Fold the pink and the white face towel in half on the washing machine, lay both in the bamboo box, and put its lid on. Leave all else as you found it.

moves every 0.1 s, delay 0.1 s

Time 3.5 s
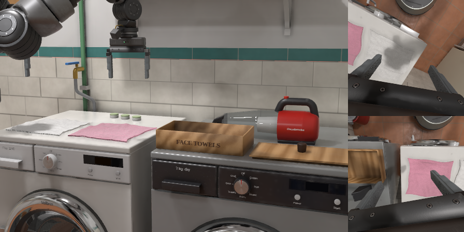C510 R462535618500600500401500513110e472443560 L352537656500600500401500513110e304439617

hold
B503500495
B511500482
B522499464
R502502501 L503501502 B533499448
B540498438
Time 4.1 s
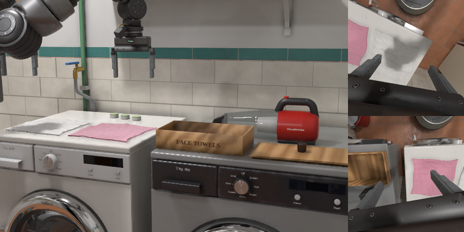C510 R469535614500600500402500520110e475443557 L362537660500600500402500520110e310439622

R503502501 B543498434
B542497433
B538498440
B531498450
R499499499 B522499467
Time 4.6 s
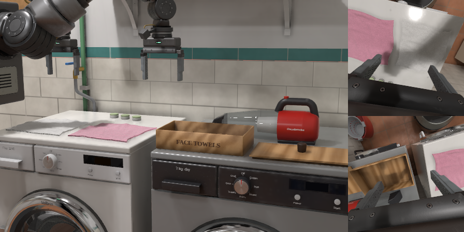C510 R490536602500600500409500541110e483443543 L396537670500600500409500541110e338439646

B510499484
R497498501 L496499500
hold
hold
hold
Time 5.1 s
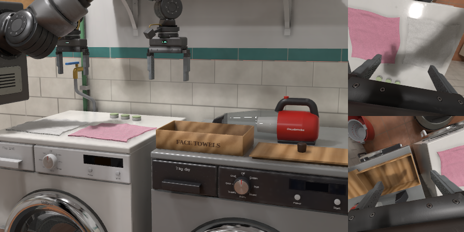C510 R495535598500600500411500546110e485443540 L404537672500600500411500546110e346439651

hold
hold
hold
hold
B500500500
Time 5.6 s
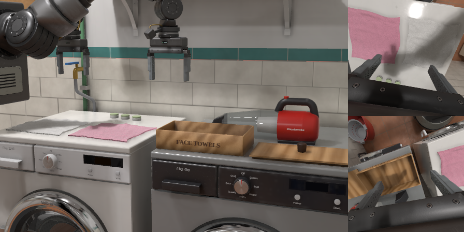C510 R495535598500600500411500546110e485443540 L405537672500600500411500546110e346439651

R501500499
R503501497501501500500
R505501493501501501500
R506500489502501501500
R507501486503502502500
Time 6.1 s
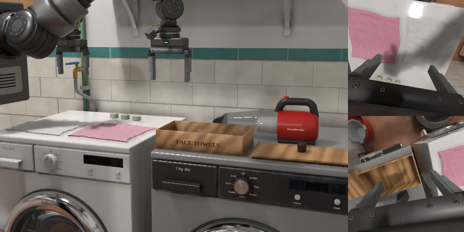C510 R496536597499600501412499547110e486444538 L405537672500600500411500546110e346439651

R509503483504502502500e504508475
R509505481504502503500e504510472
R509507479504502503500e504513470
R507510478505502504500e506519467
R505513479506502505500e506523465
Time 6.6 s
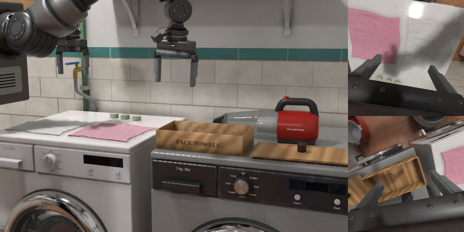C510 R500537589496600507413493549110e487449526 L405537672500600500411500546110e346439651

R502517480507501506500e507528465
R498522482507500507500e507534466
R493526486508498508500e508540468
R488529491509497509500
R482531498510495510500
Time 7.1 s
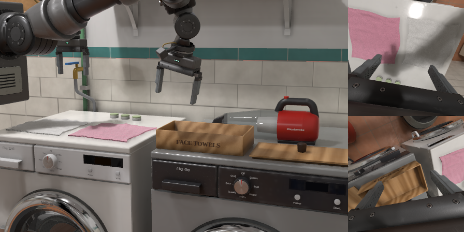C510 R500548579484597521415476547110e490463509 L405537672500600500411500546110e346439651

R476534505510493511500e509553483
R470534512511490510500e509557491
R464533520511487510500e510561500
R458530529512485510500e510560511
R452527535512483509500e509559519
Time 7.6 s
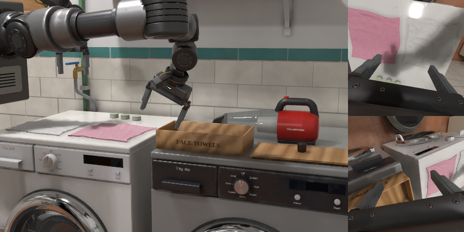C510 R486564585463587534415454527110e494490502 L405537672500600500411500546110e346438651

R446522540513480508500e508555528
R442516544514477507500e508550539
R439510546513476506500e508542550
R439505545512476504500e506533555
R440500542511477502500e504524558
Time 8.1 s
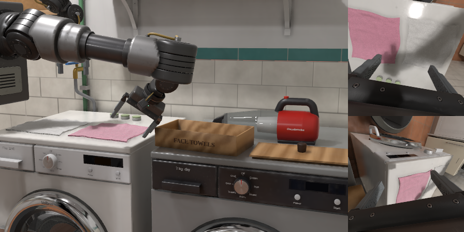C510 R459573605441574534419443485110e499515517 L405537672500600500411500546110e346439651

R441496538510477500500e502515562
R444494533509477498500e501503565
R449492529507478496500e499493565
R454492523506479494500e496486563
R459492519505480492500e493479561
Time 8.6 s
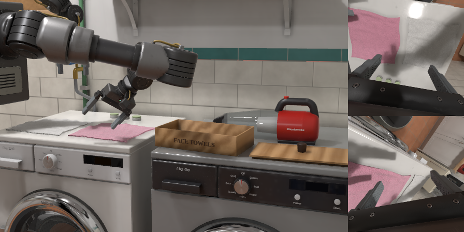C510 R433571623433571519431449448110e501521548 L405537672500600500411500546110e346439651

R464494515505480489500e490471560
R471495512505481488500e488465556
R478496509504482486500e485460552
R486496507503484485500e484458547
R492497506503485484500e481456542
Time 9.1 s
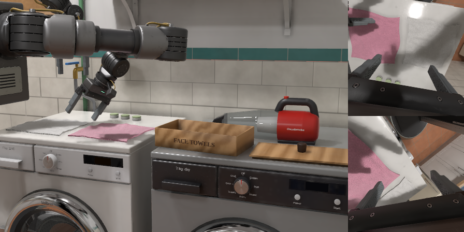C510 R418568630444583505444466424110e497507576 L405537672500600500411500546110e346439651

R498498505503486484500e478455536
R503498504503487484500e478454530
R508497503503489484500e477455524
R512495504502491484500e476457521
R514495504502492484500e478460517
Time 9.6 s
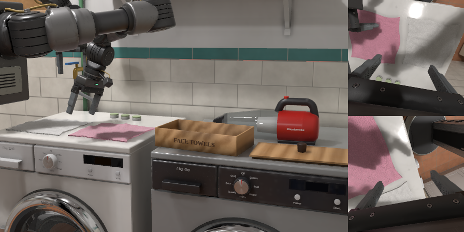C510 R418567632465594499454482413110e487485593 L405537672500600500411500546110e346439651

R515494504502493485500e478464514
R516494504502494487500e479467510
R516494503502496488500e481470507
R515494503501497489500e483474506
R512494502501497491500e486480504
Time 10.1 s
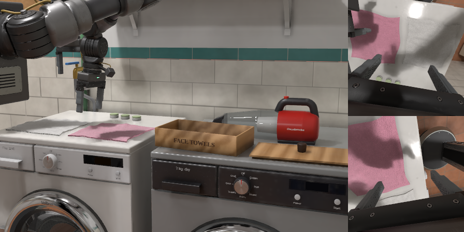C510 R427565634491600499461496408110e477468599 L405537672500600500411500546110e346439651

R510495502501498493500e489485503
R508496501501499495500e492489501
R505497501e495491500
R502499500500499499500e497498501
hold
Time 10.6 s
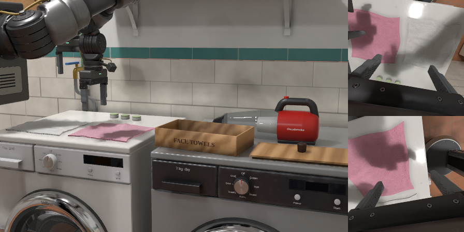C510 R431563634500600500463500407110e472461601 L405537672500600500411500546110e346439651

hold
R495500501500500500460 L494503499500486500460
R491500502500500500460 L488505498500471500460e488504516
R488500504500500500460 L483507497500456500460e483507524
R488500504500500500460 L482507498500448500460
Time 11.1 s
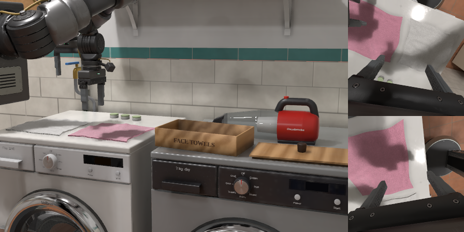C510 R429563635500600500464500407087e470461602 L402538671500600500403500523089e344439653

R487500504500500500460 L479509497500443500460
R486500504500500500470 L477511496500441500466
R485499504 L476511495500441500500
R483499505 L474511495500440500500
R482500506 L474511496500440500500
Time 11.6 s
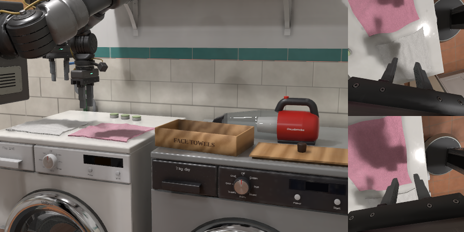C510 R422562637500600500464500407036e466461606 L392543670500600500425500434036e335444666

R481500506 L473512496500440500500e479510518
R481500505 L474512496500441500500e479510516
R481500505 L474512495500441500500e479510515
R481500505 L474511495500441500500e480512516
R481499506 L474511495500440500500e480512515
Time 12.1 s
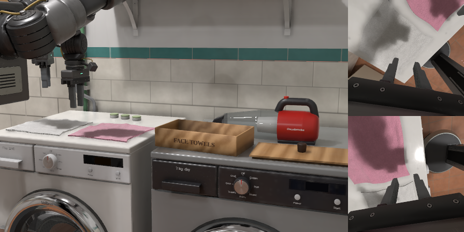C510 R413563640500600500464500407036e459461612 L379549668500600500515500401036e324449675

R481500506 L473512495500440500500e480512514
R481500505 L473513495499440500500e480512512
R482500505 L474512496499440500500e480511511
R483500505 L474511496500441500500e481511510
R483500505 L475511495500441501500e483510509
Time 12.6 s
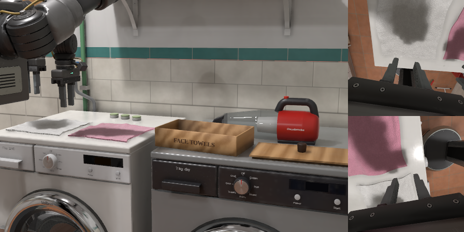C510 R405563643500600500464500407036e451462617 L367554667500600500587500451036e314455682

R483500505 L475511495500440501500e483509508
R485500504 L476511496500440500500e483509507
R487500503 L477510496500441500500e483508507
R489500503 L480509496500442500500e486508506
R490500503 L484507497500445500500e489506504
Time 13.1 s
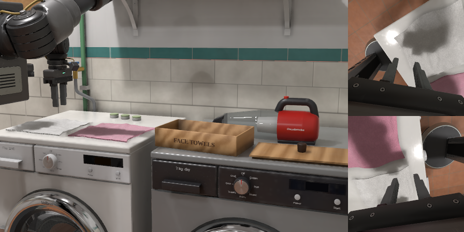C510 R397563645500600500464500407036e445462620 L354560665500600500583500555036e306459686

R491500503 L486506497500454500500e491505503
R492499502 L488505498499463500500e491503502
R494499501 L492504498500479500500e495502501
L497502499500491500500
hold
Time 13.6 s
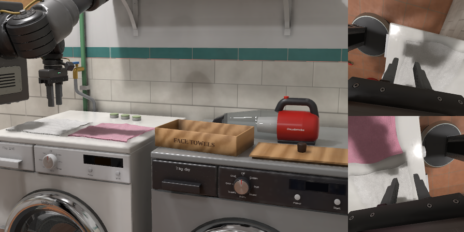C510 R393563646500600500464500407036e441462622 L348563664500600500536500593036e301462688

R501500500
L500499500
R500506501 L499505501
R499515503500501500500 L499515504
R498527505e494518510 L499527506500501501500
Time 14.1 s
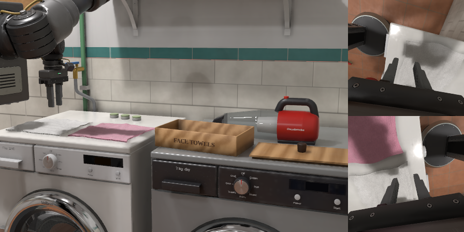C510 R393564647500600500464500407036e441463622 L348564664500600500536500593036e301462688

R497536507500501500500 L499535509
R497539507 L499539508500501500500
R498538505 L498538507
R498533504 L499533505
R499528502 L499527503500501500500
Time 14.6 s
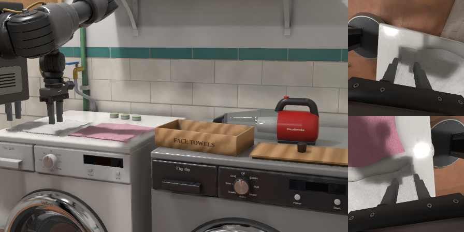C510 R392581650500600500463500407036e438475628 L348581668500600500537500593036e304476692

R500519501 L500519501
R500509500 L500509500
R500502500
R500500499500501500500
hold
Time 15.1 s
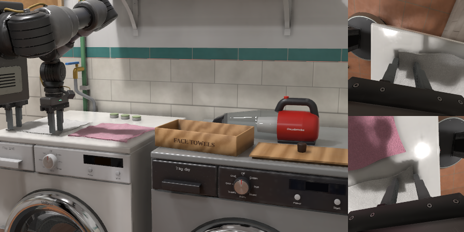C510 R392587650500600500463500407036e437482630 L348587668500600500538500593036e305483694

hold
L500500500
R499502499 L500502500500499500500
R499503499500499500500 L500504500e502501500
R499505499 L500506500e503502500
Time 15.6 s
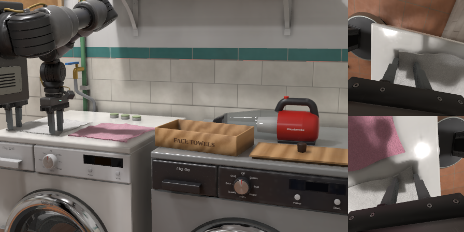C510 R392588650500600500462500407036e437482630 L348588668500600500537500593036e305483694

R500506500 L500506500
R500507500 L500507499
R500500500 L500500500
hold
hold
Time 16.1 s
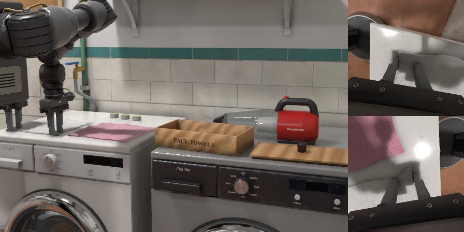C510 R391589650500600500463500407036e437483630 L347589668500600500537500593036e305484694

hold
hold
hold
R501502501 L501502500
R501503502500500501490 L501503501500500499490
R501503502 L501503502
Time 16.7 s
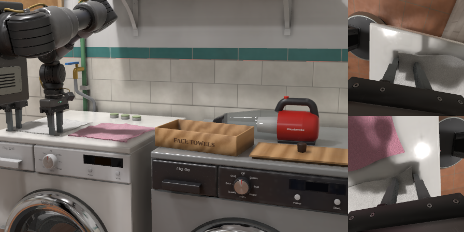C510 R392589650500600500463500407036e437483630 L347589668500600500537500593036e305484694

R501503503500500500490 L501503502500500500490
R501503502500500500490 L501502502500500501490
R501502503500500500490 L501502503500500500490
R501502502499500500492 L501502502499500500492
R501502502499500500492 L501502502499500500492
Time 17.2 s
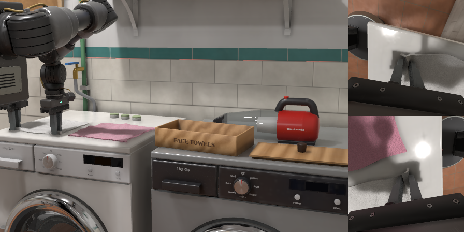C510 R392589651500600501463501407015e438484630 L348589669500600501537499593015e305484694

R501503502500500500495 L500503502500500500495
R501502502 L500502502500500500500
R501501502 L500501502
R501499502 L501499503
R501496502 L500496503
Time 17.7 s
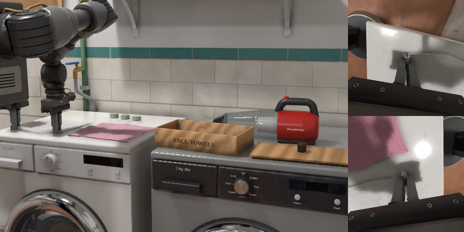C510 R392589651500600501463501407007e438484630 L348589669500600500537500593005e305484694

R501493501 L500493501
hold
R500497499
L500499500
hold
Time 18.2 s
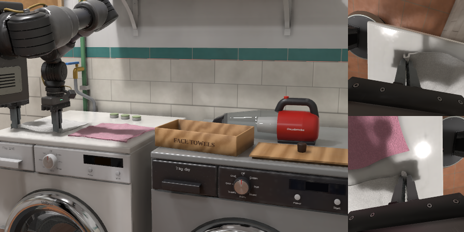C510 R392587652500600501463500407006e438482630 L348587670500600500537500593004e304483694

hold
R503486506 L502486507
R505473514 L504474514
R508471523500500500500 L507471522
R509480527 L509480527
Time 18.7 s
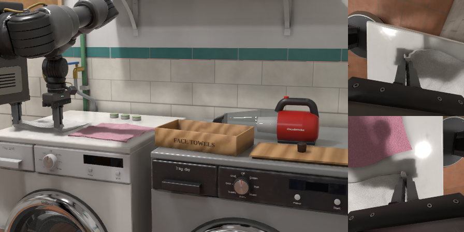C510 R393582655500600501463500407006e438479629 L349582673500600500537500593004e303479693

R512487533e493492500 L511487534e501489497
R514492537e489495502 L512492538
R514496539 L513496540
R514499540 L513499540
R514503539500500499500 L512503539
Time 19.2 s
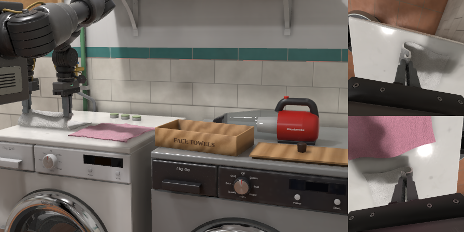C510 R399576670499600500463500407006e435475629 L355576688500600499537500593004e302474692

R513507537 L512507537
R511511532e484524508 L510512532
R510515526e486530508 L508515527
R507521518e488532507 L506520519
R505524511500500500534 L504523512501500500535e508523503
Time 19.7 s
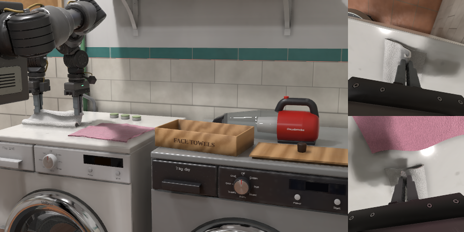C510 R405579687500600499463499407006e427485633 L361579705500600499537500593004e309479692

R502518506 L502517506e503520503
R501508504 L501508503
R500498503 L501498503
R501495502 L501495502
R502490503 L502490503
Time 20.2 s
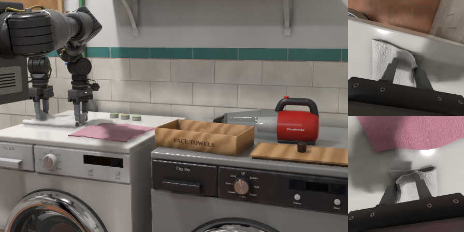C510 R407586691500600499463499407039e423493635 L362586709500600500537500593038e311486693

R502485504500500500496 L502485503500500500496
R502476501 L502476501
R503467494 L503467494
R510463482 L511463482
R519465470500501500500 L520465471
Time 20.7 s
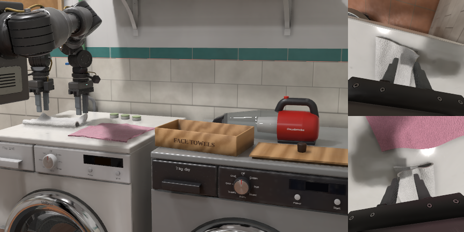C510 R408577691500600499463499407036e424486634 L363577710500600500537500593035e310480692

R529475460 L529475461500501501500e520481491
R534486454500501500500e559477475 L534486456500502501500e527488490
R536494452500501500500e558483472 L536494454e532493490
R535495452e554487470 L536495454
R535495451499502500500e551490468 L535495454499501500500
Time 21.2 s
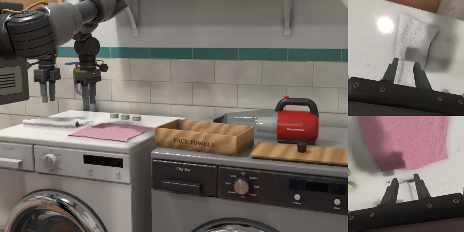C510 R420566673500600500462500408036e449473623 L376566691500600501538500592035e319472688

R535495451e548491465 L535495453499502500500
R535495451e544491463 L535495454
R535496452499501500500 L536495454500502500500
R535496452500502500500 L536495454
R534495452 L536495454
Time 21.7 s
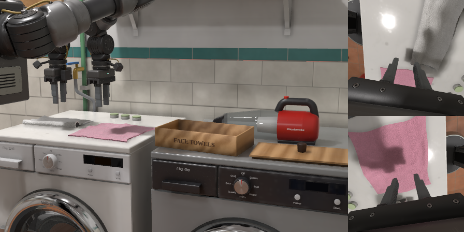C510 R437564649500600500460500408036e472469605 L393564669499600500540500592035e337471680

R533495454 L534496455500501499500
R531495457499501500500e528496458 L532496458
R526497464e522498464 L526497465500501500500
R520497473499501500500e517498470 L520497474500501500500
R511499484 L511498485
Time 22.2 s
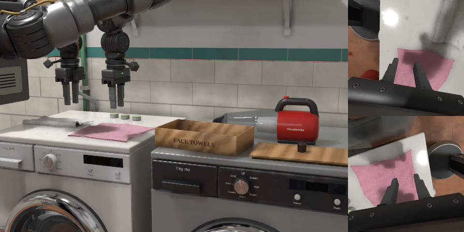C510 R452561627500600500458500409036e487468584 L408561648500600501542500591035e354471668

R504499494
L500500500
hold
hold
R501513500 L501512500
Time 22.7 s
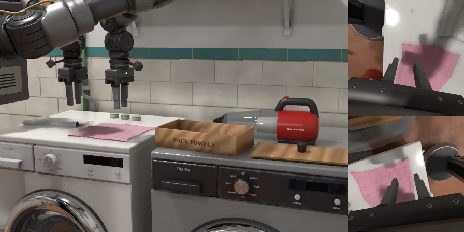C510 R454561623500600500458500409036e489467579 L411561644500600500542500591035e357471665

R502527500 L501526500
R502540501500499500500 L500541502499499500500e506527504
R502545502 L500546503e505528504
R501545501 L500545502
R501539500 L500539501
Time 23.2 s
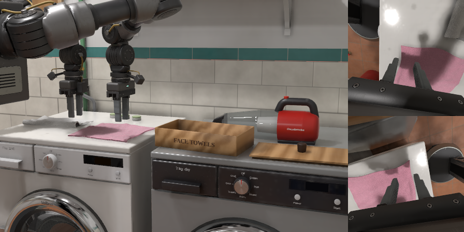C510 R455574623500600499458499409036e491477583 L411575644500600500542500591035e359480666

R500531499501499500500 L500531500
R500523499e500514505 L500523499
R500514500 L499514500
R500508501 L499508500
R500504501 L499504501
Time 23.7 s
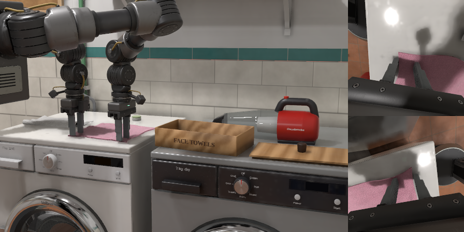C510 R456589623500600500459500409036e491486586 L411589644500600500542500591035e362490666

R500502501500500500490 L500503501500500500490
R501503502 L500503502
R501502503499500500490 L501502503499499500490
R501502502499500500490 L501502503499499500490
R501502502500500500490 L501503503500500500490
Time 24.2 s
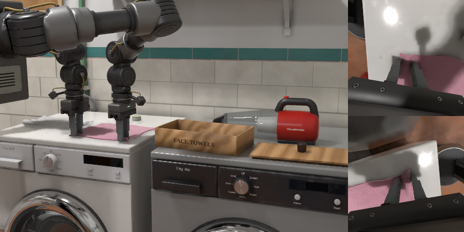C510 R456589624500600500459500409026e491487587 L412589645501600500541500591025e362491666

R501502502500500500490 L500503502500500501490
R501502501499500501492 L500502502500500501492
R501502501499501501492 L500503502499500501495
R501502501 L500502502
R501501501 L500501502500500500500
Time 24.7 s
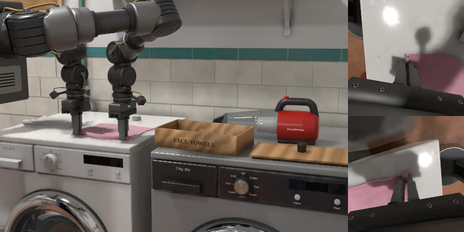C510 R456589625500600500459500409008e491487587 L412589646500600500541500591005e362491666

R502499502 L500500503
R502496502 L500496503
R501493501 L500493502500500500490
R500494500
L499497499
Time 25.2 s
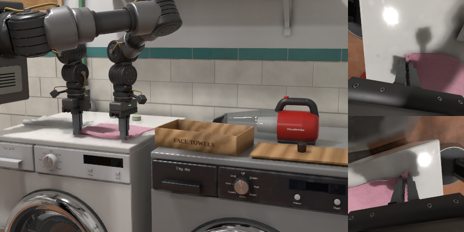C510 R457588626500600500459500409008e491486587 L412588647500600500541500591004e361490666

hold
L500499500
hold
hold
R502485506 L502486506
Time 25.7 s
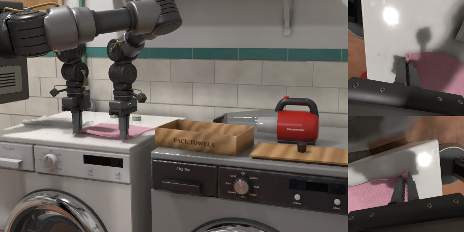C510 R456587626500600500458500409008e491486587 L412587646500600500541500591004e361489666

R505473513 L505474514499500499500
R509471522 L509471522499500497500
R511479527 L510480527498500496500
R513486533e488490514 L513487533498500496500
R515492537 L515492537498500496500
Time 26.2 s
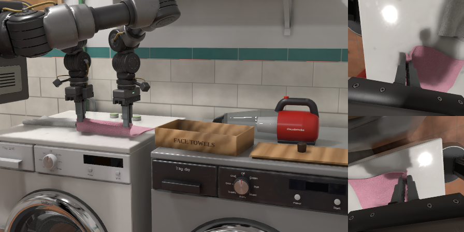C510 R460578632500600500458500409007e489480587 L415578653503600498541500591004e358484668

R516496539 L516495540499500495500e498501502
R516499539 L516498539499500495500e500504501
R515503537 L515503538499500495500e502508500
R515507535 L514507535498500495500e504513499
R513511530 L512512531499500496500e506515497
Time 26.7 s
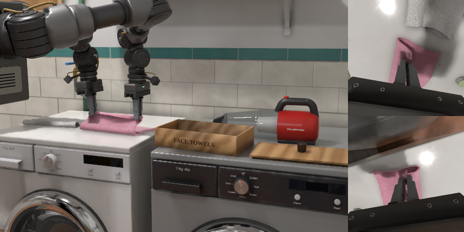C510 R467576651499600500458499409007e482479598 L423576672511599495541500591004e358485669

R511514525501500499500 L510515525499500497500
R508520518 L507521518500500498500
R505522512501500499533 L505523511500500498536
R502517506 L503517506
R501507503 L501507504
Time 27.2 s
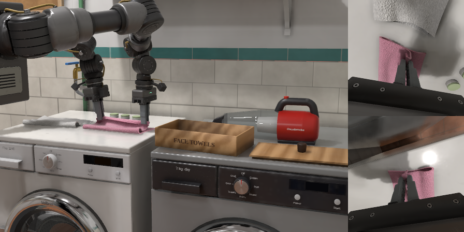C510 R472584662500600500459500409007e476487606 L428584683515599493542500591004e361494667

R501499503 L501499503
R501494503 L501494502
R501490504 L502490503
R501484504500499500504 L501484504500500500504
R500474502 L498475502
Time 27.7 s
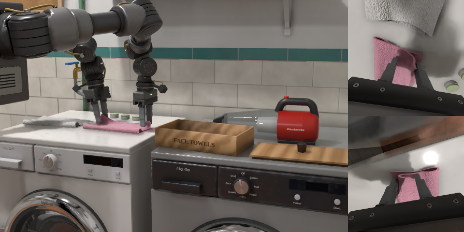C510 R473584664500600500459500409040e475487608 L429584685516598493542500591040e362495666

R499465499500496500500 L492465500
R497460496500488500500e498469494 L477460501501500501500
R496463495500478500500e497470494 L462462503501500503500
R495473496500470500500e499480495 L448473506501500503500
R495483497499465500500e500490496 L440484508501500504500
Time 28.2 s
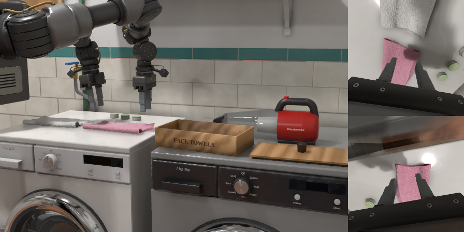C510 R473569663500600501473501404044e474476605 L422569686514599494542499591044e353482672

R495489498500463500500e498490498 L437490509501500504500
R495491498500463500500e499491497 L437491509501500504500
R495491497500463500500e500493497 L437490508501500504500
R495490497500463500500 L436490508501500505500e450482513
R496490497500463500500 L437491508501500505500e452483509
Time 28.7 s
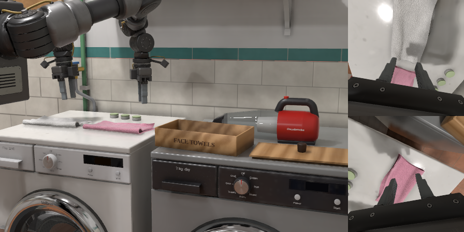C510 R470562662500600500533500405044e474471603 L392562691509600497541499591044e328472685

R496491497500464500500e500494497 L438491509501500504500e451485507
R495491498500464500500e501496497 L439491509501500504500e451488505
R495492497500466500500 L441492508501500504500e454488502
R496492498500471500500 L451493507501500504500e462491500
R497494498500478500500 L462494505
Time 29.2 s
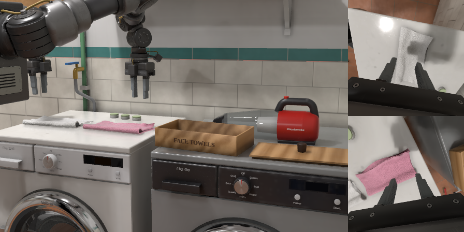C510 R468558661500600500581500441044e474467602 L363558696503600499541500591044e304465689

R499497499500487500500 L479497503500500502500
L492499501
L500500500
hold
hold
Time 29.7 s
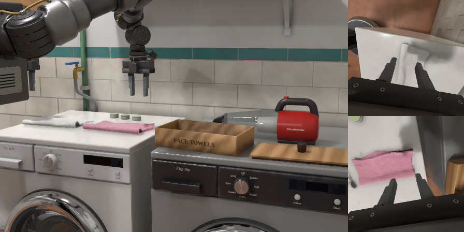C510 R467556660500600500591500459044e473465602 L353556697500600500541500591044e296463689

R497513500
R495529500500502500500e507525506
R494546500500503500500
R495553501500503500500
R495553501500502500500
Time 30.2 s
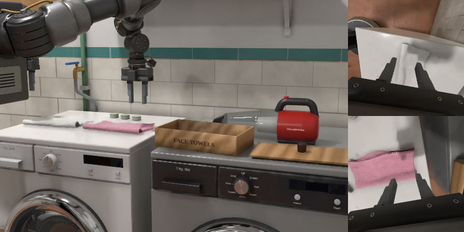C510 R466566661500600500590500457044e475473604 L352556697500600500541500591044e296463689

R495546500500502500500
R496534500
R498526500
R499516500
R500510500
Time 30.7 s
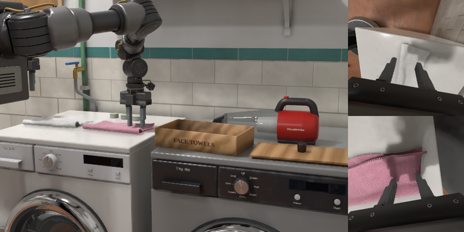C510 R464586661500600500589500455044e475487608 L353556697500600500541500591044e296463689

R501504500
R502503499500500500490
hold
R503503499500500500490
R503503498500500500490
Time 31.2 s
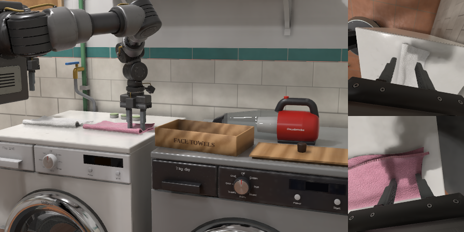C510 R464588661500600500589500455042e475488608 L352556697500600500541500591044e296463689

R503502498500500500490
R503502498500500500490
R503503499500500500490
R503503499500500500490
R502503498499500500492
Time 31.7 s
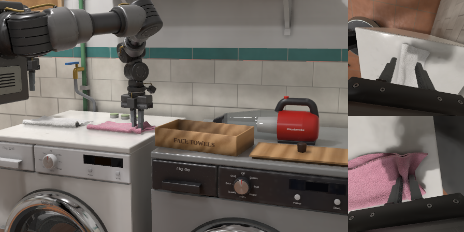C510 R465588660500600501589500455015e476488607 L353556697500600500541500591044e296463689

R502501498499500500493
R502499499499500500495
R502493499
R501485499
R501474499
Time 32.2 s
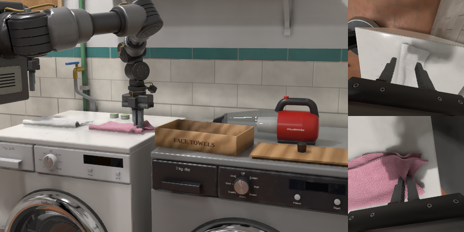C510 R466587660500600500589500455008e476488607 L353556697500600500541500591044e296463689

R502468498
R502476498
R501489499
R500499500500500500500
hold
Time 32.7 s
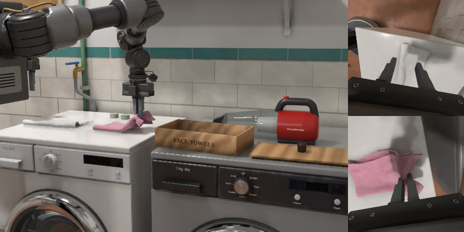C510 R467577659500600500589500455008e477481604 L353556697500600500541500591044e296463689

hold
hold
hold
hold
R501483499
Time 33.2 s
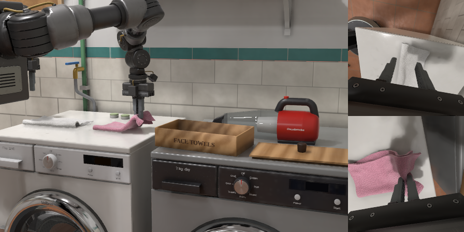C510 R467577659500600500589500455008e477481604 L353556697500600500541500591044e296463689

R502465497
R504448495e499464487
R504443492
R507439489
R510441485
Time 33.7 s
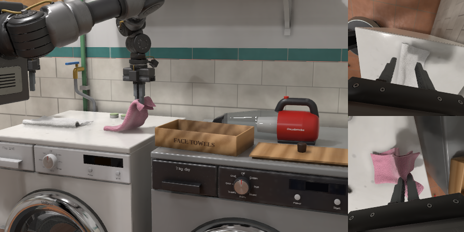C510 R468563658500600500589500455008e477469600 L353556697500600500541500591044e296463689

R514445478
R518449471499501500500e504464466
R522456464e505465460
R525462458500501500500e509471456
R528469454500501500500
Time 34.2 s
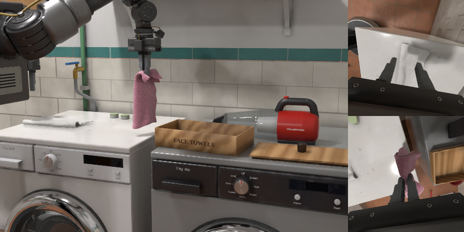C510 R475534646500600500589500454008e478452585 L353556697500600500541500591044e296463689

R531473453
R533480455499501500500e507486457
R534485459e504488462
R532496468499501500500e506496472
R530508477
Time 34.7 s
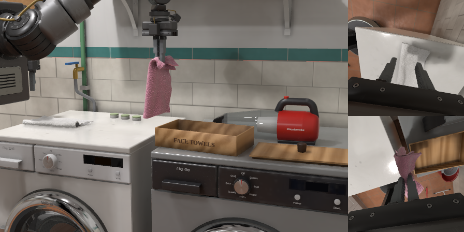C510 R489522624500600501588501453008e483445562 L353556697500600500541500591044e296463689

R523522487
R515532493
R509541496
R508545496
R514544492
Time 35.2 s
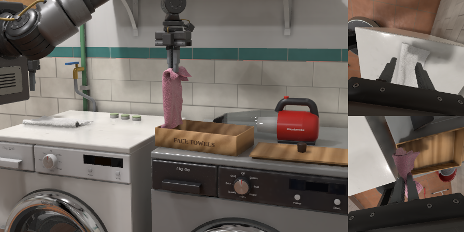C510 R499533617500600500588500453008e489451557 L353556697500600500541500591044e296463689

R522541488e517531492
R532539483e518534487
R538539480e517536486
R542539478e515536486
R542539478e512533488
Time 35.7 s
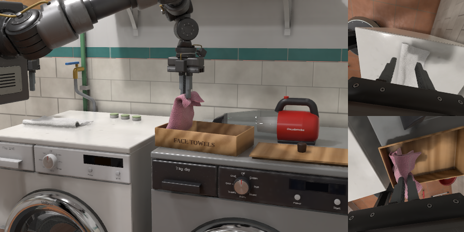C510 R511553611499600500588500453008e497467553 L353556697500600500541500591044e296463689

R542538478e510532490
R541537478e509533493
R540535479e507532495
R536532481e505527497
R527527486e503522501
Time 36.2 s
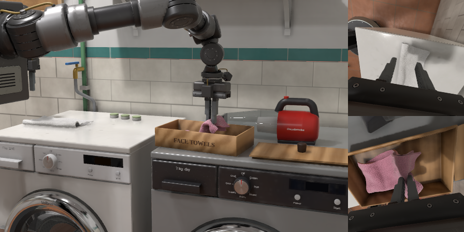C510 R531572599499600500588501453008e502483550 L353556697500600500541500591044e296463689

R516523492e502518501
R503523499
R494522503
R493515503
R496507502
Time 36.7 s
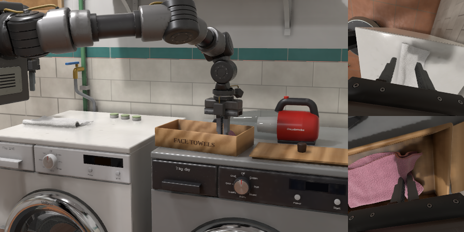C510 R538583596500600500588500453008e503492551 L353556697500600500541500591044e296463689

hold
hold
hold
hold
R502501498500500500514
R505501497500500500528
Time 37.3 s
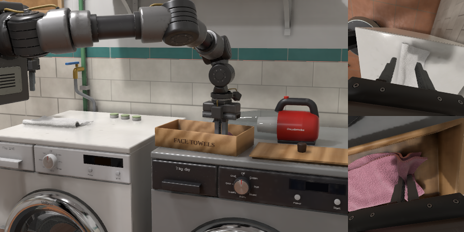C510 R537586596500600500588500453008e503493551 L353556697500600500541500591044e296463689

R508501496
R509501496500500500527
R509500495
R508498496
R506493496
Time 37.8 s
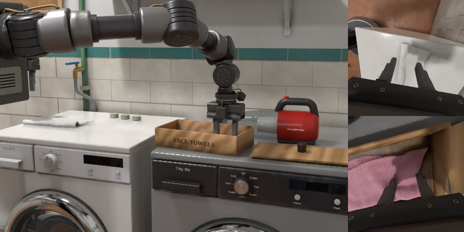C510 R540586594500600500588500453046e503493551 L353556697500600500541500591044e296463689

R503486499500500500497
R497475501
R490465504
R483454507
R479448510
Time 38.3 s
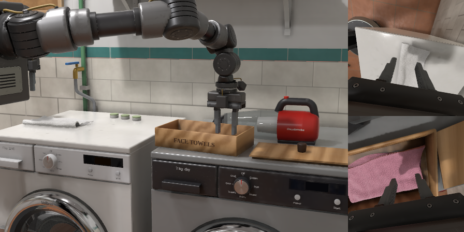C510 R539575595500600500588500453043e503489549 L353556697500600500541500591044e296463689

R470450517e495471497
R462459522e494471505
R454474528499499500500e493475510
R450486531e494483515
R448495534500499501500e494489521
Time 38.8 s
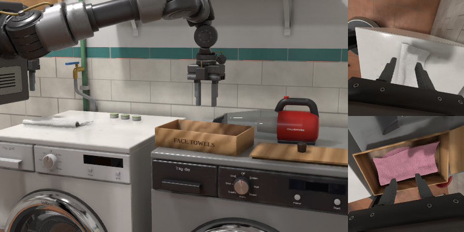C510 R522556605501600500588499453043e500476549 L353556697500600500541500591044e296463689

R448499534500499501500
R447501534500498501500e492492528
R446501535e489488532
R447500535e487488535
R447500534500499500500e485491537
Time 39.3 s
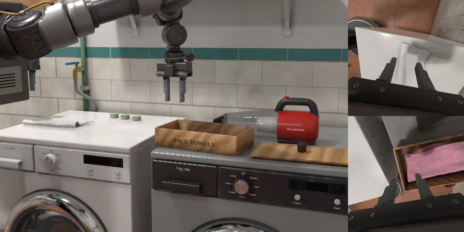C510 R498556622500600500589500455043e497471561 L353556697500600500541500591044e296463689

R447500534e484495538
R448501534500498501500e482496539
R447501534
R447501534500498501500
R447500534
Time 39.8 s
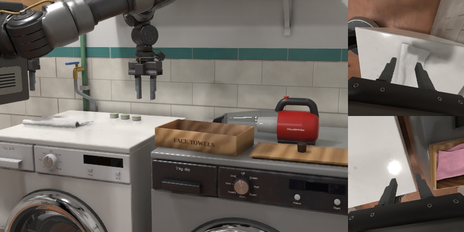C510 R475556637500600500590500457043e489468581 L353556697500600500541500591044e296463689

R447500534501499500500
R448500534501499500500
R447501534e463498540
R448500534500498500500
R448500534
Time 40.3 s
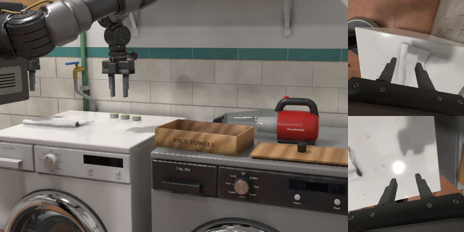C510 R447556656500600500591500459043e474468602 L353556697500600500541500591044e296463689

R447500534
R447501534500499500500
R448500533
R448500533501498500500
R449500533
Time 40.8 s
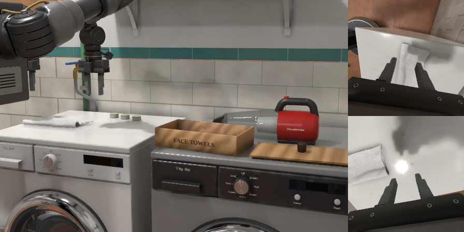C510 R422556673501600499592499461043e452469620 L353556697500600500541500591044e296463689

R451501531
R459500526500499501500
R468500521
R483500512
hold
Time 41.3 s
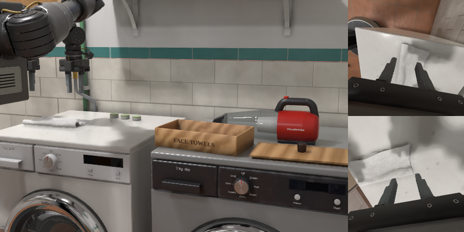C510 R402556687500600500593500463043e427473630 L352556697500600500541500591044e296463689

hold
hold
hold
R498514501
R496529502500499499500
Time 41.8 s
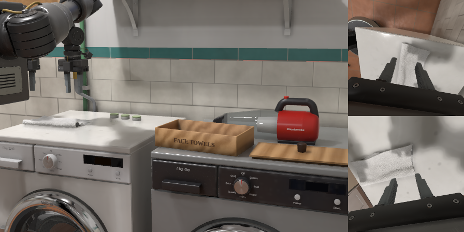C510 R402557687500600500593500463043e425474631 L353556697500600500541500591044e296463689

R495545503500498499500
R495552504501498500500
R495552503
R496545501501499500500
R498534500
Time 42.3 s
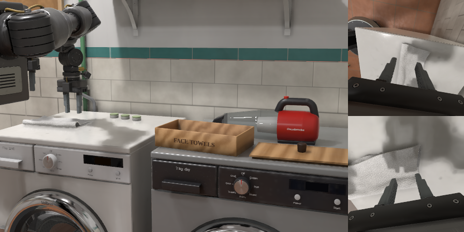C510 R399579689500600500594500465043e422487634 L353556697500600500541500591044e296463689

R499526500
R500517500500500500500
R500509500
R501504500
R501503499500500500490
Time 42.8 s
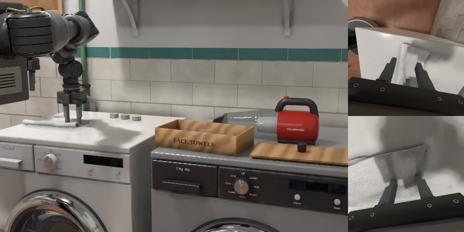C510 R399588689500600500594500465043e420496635 L353556697500600500541500591044e296463689

R502503499500500500490
R503503499500500500490
R503502499500500500490
R503502499500500500490
R503503499499500500490
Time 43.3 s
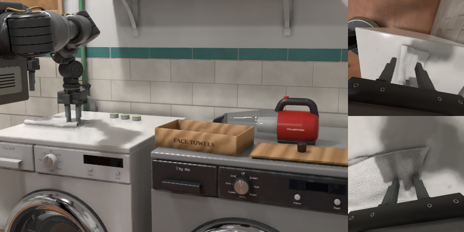C510 R399588689500600501594500465033e422496635 L352556697500600500541500591044e296463689

R503503499
R504502499
R504502499
R503501499500500500490
R502499499500500500490
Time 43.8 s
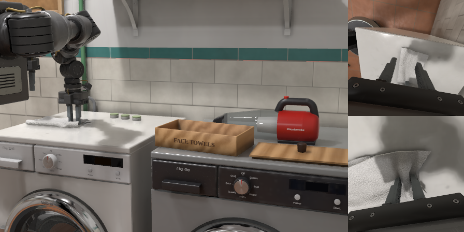C510 R401588688500600500594500465017e422496635 L353556697500600500541500591044e296463689

R501492499500500500492
R501484500500500500493
R502474499500500500495e503478498
R503469499500500500495
R502476499
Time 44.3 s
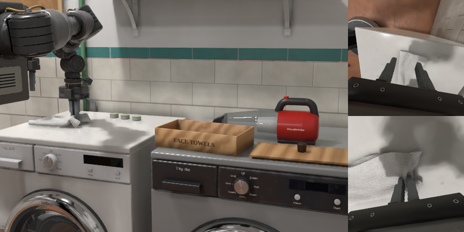C510 R401581688500600500594500465008e424491634 L353556697500600500541500591044e296463689

R501490499
hold
hold
hold
hold
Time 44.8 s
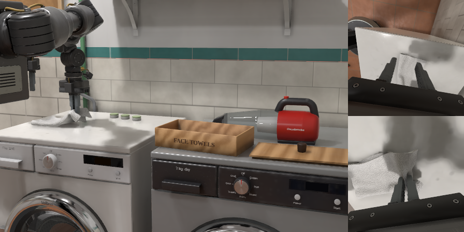C510 R402577688500600500594500465008e425486634 L353556697500600500541500591044e296463689

hold
R503483498
R507466495
R511450493
R512445490
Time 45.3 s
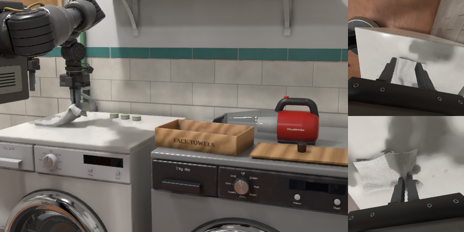C510 R403569687500600501594500465008e427482633 L353556697500600500541500591044e296463689

R516444488
R521446485e516455480
R528451481499501500500e522455475
R534456476
R540464472500502500500e536467470
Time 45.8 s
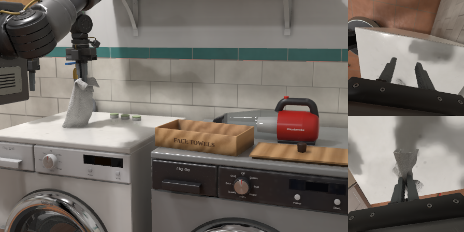C510 R411545681500600501594500465008e435462624 L353556697500600500541500591044e296463689

R545473470500502500500e537471467
R548481468499502500500e539477466
R549485466499502500500e541484465
R549488466499503500500e541489465
R550489466e538491463
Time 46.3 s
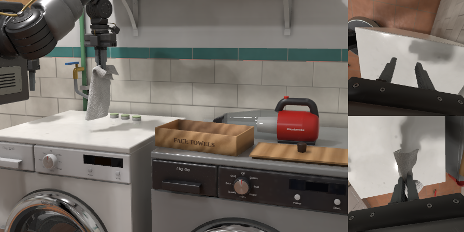C510 R433532666500600501593500462008e454449608 L353556697500600500541500591044e296463689

R550489466500503500500
R550489466
R549488466500503500500
R549489466499503499500
R549489467
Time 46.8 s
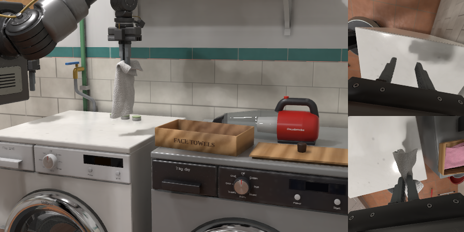C510 R457527649500600501591501458008e471446588 L353556697500600500541500591044e296463689

R550489467499502500500e519495463
R550489467500503500500
R550490466
R548493468500502499500
R546497471499502499500
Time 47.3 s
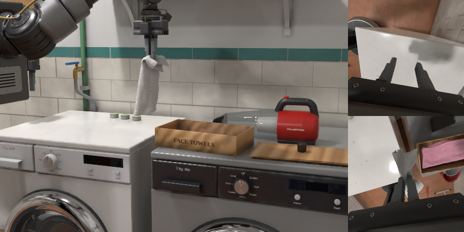C510 R480522632500600501589500455008e481445570 L353556697500600500541500591044e296463689

R541504476
R534512481
R523522488500501500500
R514530492e511515494
R509537495e513520496
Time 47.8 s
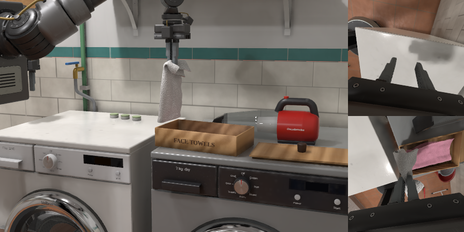C510 R499527620500600500588500453008e487449560 L353556697500600500541500591044e296463689

R509542494e515525496
R516542490
R525540485
R533538480
R537539477e516532485
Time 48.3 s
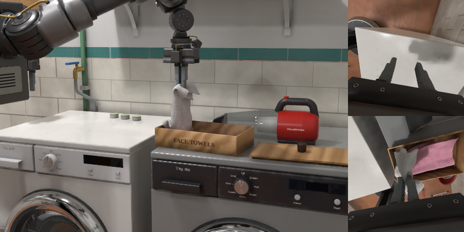C510 R507546615500600500588500453008e493460557 L353556697500600500541500591044e296463689

R540538476e515533485
R540537476e513533486
R540537476e511532488
R540537475e509531490
R538534477e507529493
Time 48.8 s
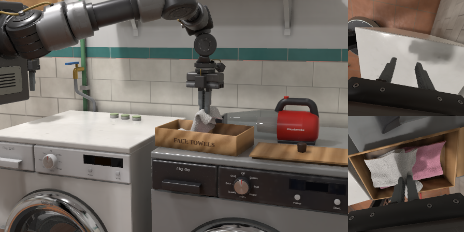C510 R524563604500600500588500453008e500475551 L353556697500600500541500591044e296463689

R534530479e505525497
R525526485e504523499
R514523492e503520499
R502522499e502517501
R494522503e501512502
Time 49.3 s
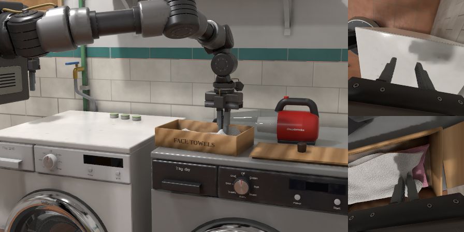C510 R538579595500600500588500453008e503488550 L353556697500600500541500591044e296463689

R493515504
hold
hold
hold
hold
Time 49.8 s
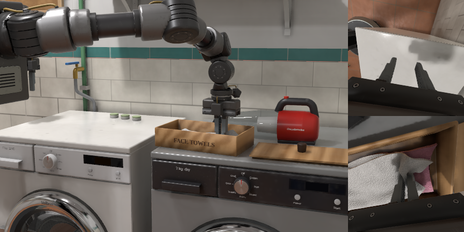C510 R537584596500600500588500453008e503491550 L353556697500600500541500591044e296463689

R502501499500500500514
R505501497500500500528
R508501495
R509501495500500500517
R508500496
R508498496
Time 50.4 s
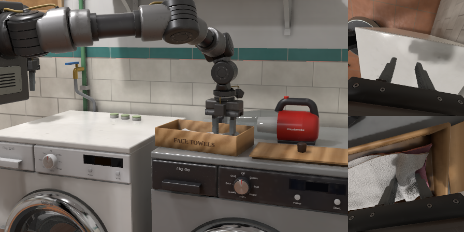C510 R539584595500600500588500453042e503491550 L353556697500600500541500591044e296463689

R506492497
R504485498500501500509
R501475499
R500466499500501499500
R500455499501503497500
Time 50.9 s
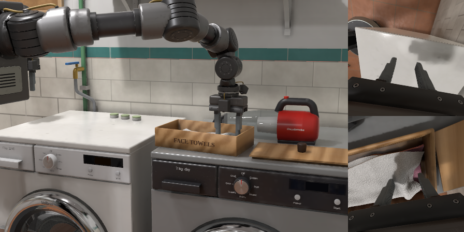C510 R542579593500600500588500452055e503489550 L353556697500600500541500591044e296463689

R500448499503507494500
R501451498505511492500
R501458496506514490500
R502465496506514490500
R502469497506514490500
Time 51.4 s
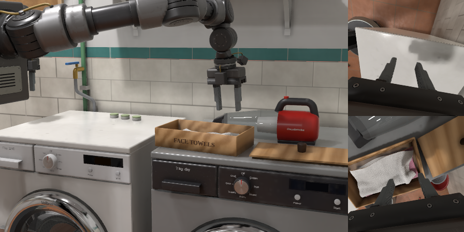C510 R542558593509599504582495443055e502481539 L353556697500600500541500591044e296463689

R501475498506511491500e498495481
R500481498505509494500e497492485
R500489499503505497500
hold
hold
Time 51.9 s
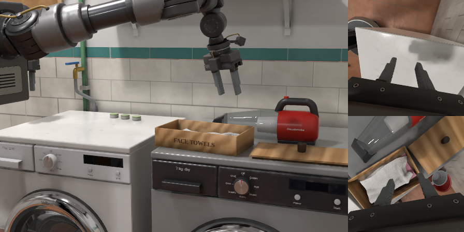C510 R542545591525596510568490427055e500478530 L353556697500600500541500591044e296463689

hold
hold
R513504495502504498500
R527510489504508496500
R542517482506512494500
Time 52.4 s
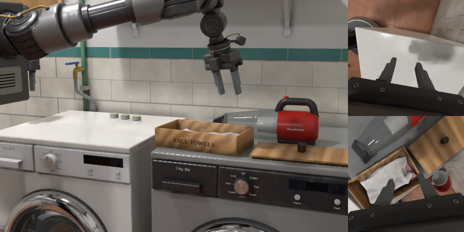C510 R544546591526596511567490426055e501478530 L353556697500600500541500591044e296463689

R550520480508514493500
R555521479509515492500
R556522478510515493500
R554525479509513493500e503523497
R552529479508511494500
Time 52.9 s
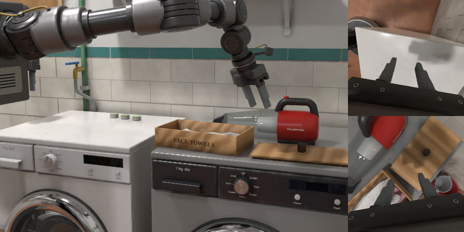C510 R565554582538592514550493414055e501486525 L353556697500600500541500591044e296463689

R548533481506508495500
R544533483504506497500
R536530487502503498500
R526525491
R514515495
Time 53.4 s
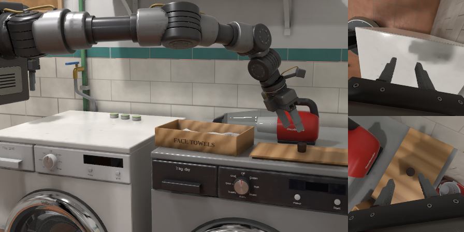C510 R589570572546587517535500406055e503496532 L353556697500600500541500591044e296463689

hold
hold
hold
hold
R502512502500500500493
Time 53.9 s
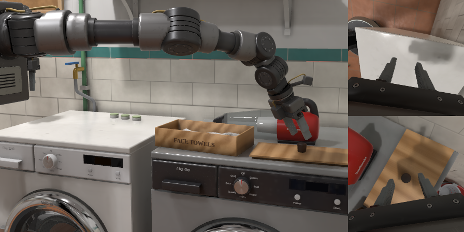C510 R593574570547587517535499407055e503498536 L353556697500600500541500591044e296463689

R505523503
R506528503
R505522503
R503513501
hold
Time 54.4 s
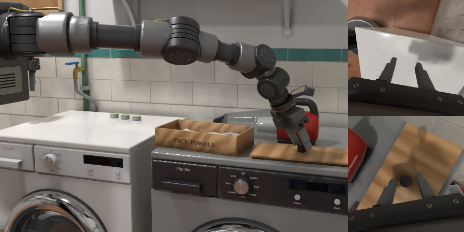C510 R595583571547587517536499407048e503505543 L353556697500600500541500591044e296463689

hold
R499499501500500500460
R500500501500500500460
R500500501500500500460
R500500500500500500467
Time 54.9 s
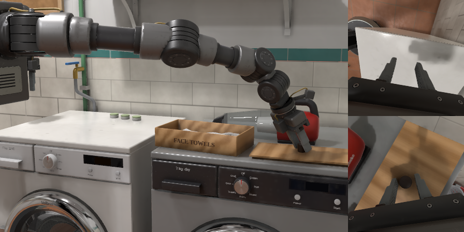C510 R595584572547587517535500406033e503506544 L353556697500600500541500591044e296463689

hold
hold
R500498499
R500491499
R500481500
R499468500
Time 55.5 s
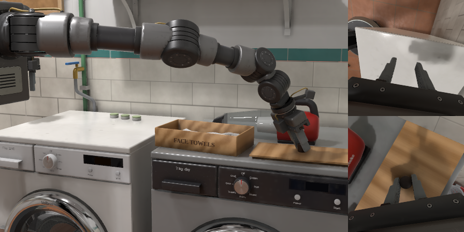C510 R595583571547587517535499407026e503506544 L353556697500600500541500591044e296463689

R499459500
R499458499
R499464500
R500478500
R500490501
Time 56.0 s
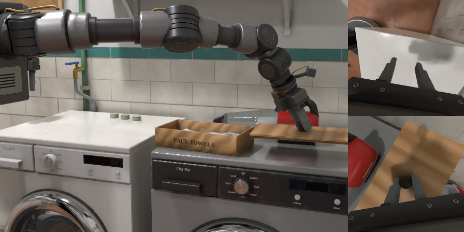C510 R595568571547587517535500407026e504496541 L353556697500600500541500591044e296463689

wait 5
R499498500
hold
hold
hold
R486498506500501500500
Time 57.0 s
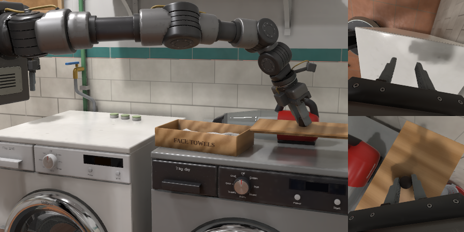C510 R595565572547587517535500406026e503495541 L353556697500600500541500591044e296463689

R471498512500502500500
R456497519501502500500
R448497522501502500500
R443498525501503500500
R441498526500503500500
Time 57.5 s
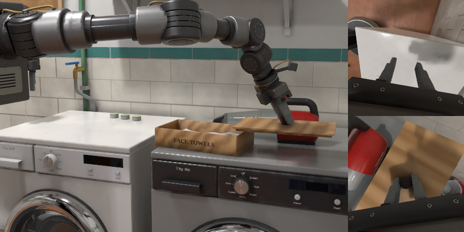C510 R581564578548586516532500405026e502493527 L353556697500600500541500591044e296463689

R441499526500503500500
R441499525500503501500
R441499525500503501500
R442499526500503501500e502492519
R442500526500503501500e502489525
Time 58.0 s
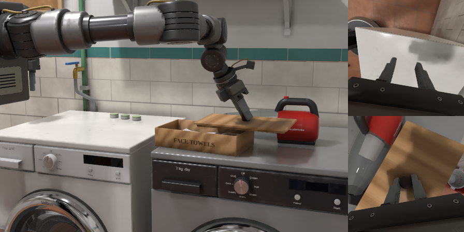C510 R553564591549586514527500404026e502493525 L353556697500600500541500591044e296463689

R444500525500503501500e502489532
R451500521e500485532
R460502516499502500500e499485531
R473506510
R485510506
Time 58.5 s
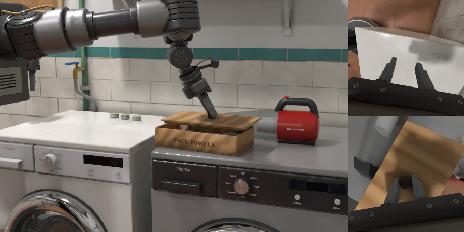C510 R529564602550586512523500403026e503487538 L353556697500600500541500591044e296464688

R494510502
R498507500500500501500
R499505499
R499504500
R499504500
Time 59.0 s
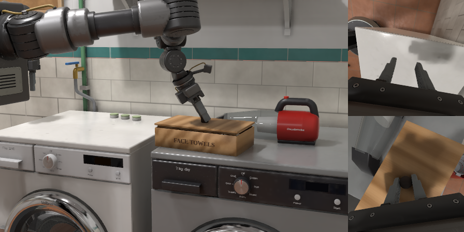C510 R525568604549587511522500402026e503488542 L353556697500600500541500591044e296463688

R500504500
R500504499
R500504499
hold
hold
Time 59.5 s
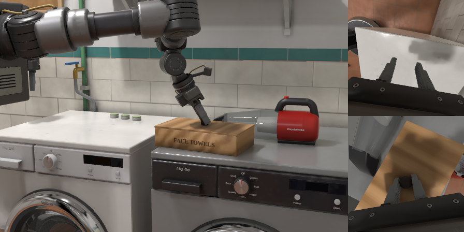C510 R525570604549586511522500402026e503488542 L353556697500600500541500591044e296463688

hold
R500502500500500500524
R500501500
R499499500
R499495500500500501500
R499487500500500503500
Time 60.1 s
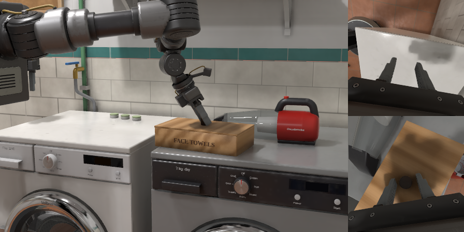C510 R525570604549586511522500403050e503489542 L353556697500600500541500591044e296464688

R499479499499500505500
R500468500498500507500e497479497
R500460500498500508500e495470498
R500455501498500509500e493465499
R500456500497501509500e492467502
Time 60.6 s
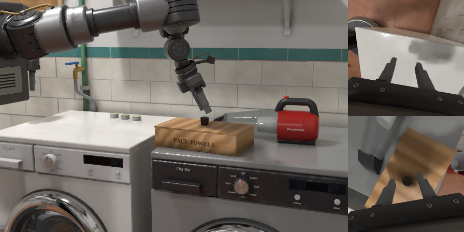C510 R525561604543590510522500403050e502481540 L353556697500600500541500591044e296463689

R500462500497501508500e492471504
R500471500498500506500e493477502
R500484500e495485501
Re498494500
R500499500
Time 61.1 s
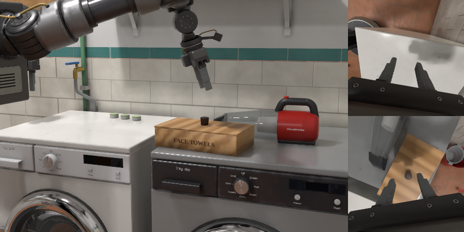C510 R525542604531595507522500402050e499469541 L353556697500600500541500591044e296463689

hold
hold
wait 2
R501500500
hold
hold
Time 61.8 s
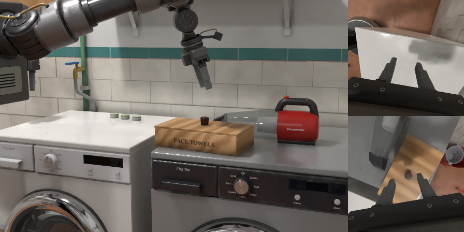C510 R525542604531595507522500402050e498469541 L353556697500600500541500591044e296463689

hold
hold
hold
hold
hold
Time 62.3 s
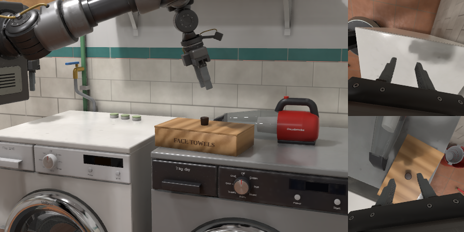C510 R525542604531595507522500402050e498469541 L353556697500600500541500591044e296463689

hold
hold
hold
hold
hold
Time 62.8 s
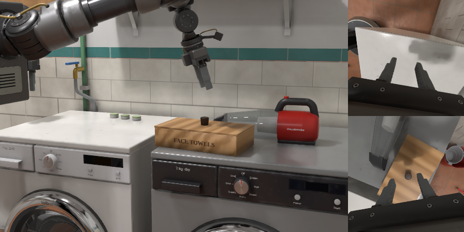C510 R526542604531595507522500402050e498469541 L353556697500600500541500591044e296463689

done
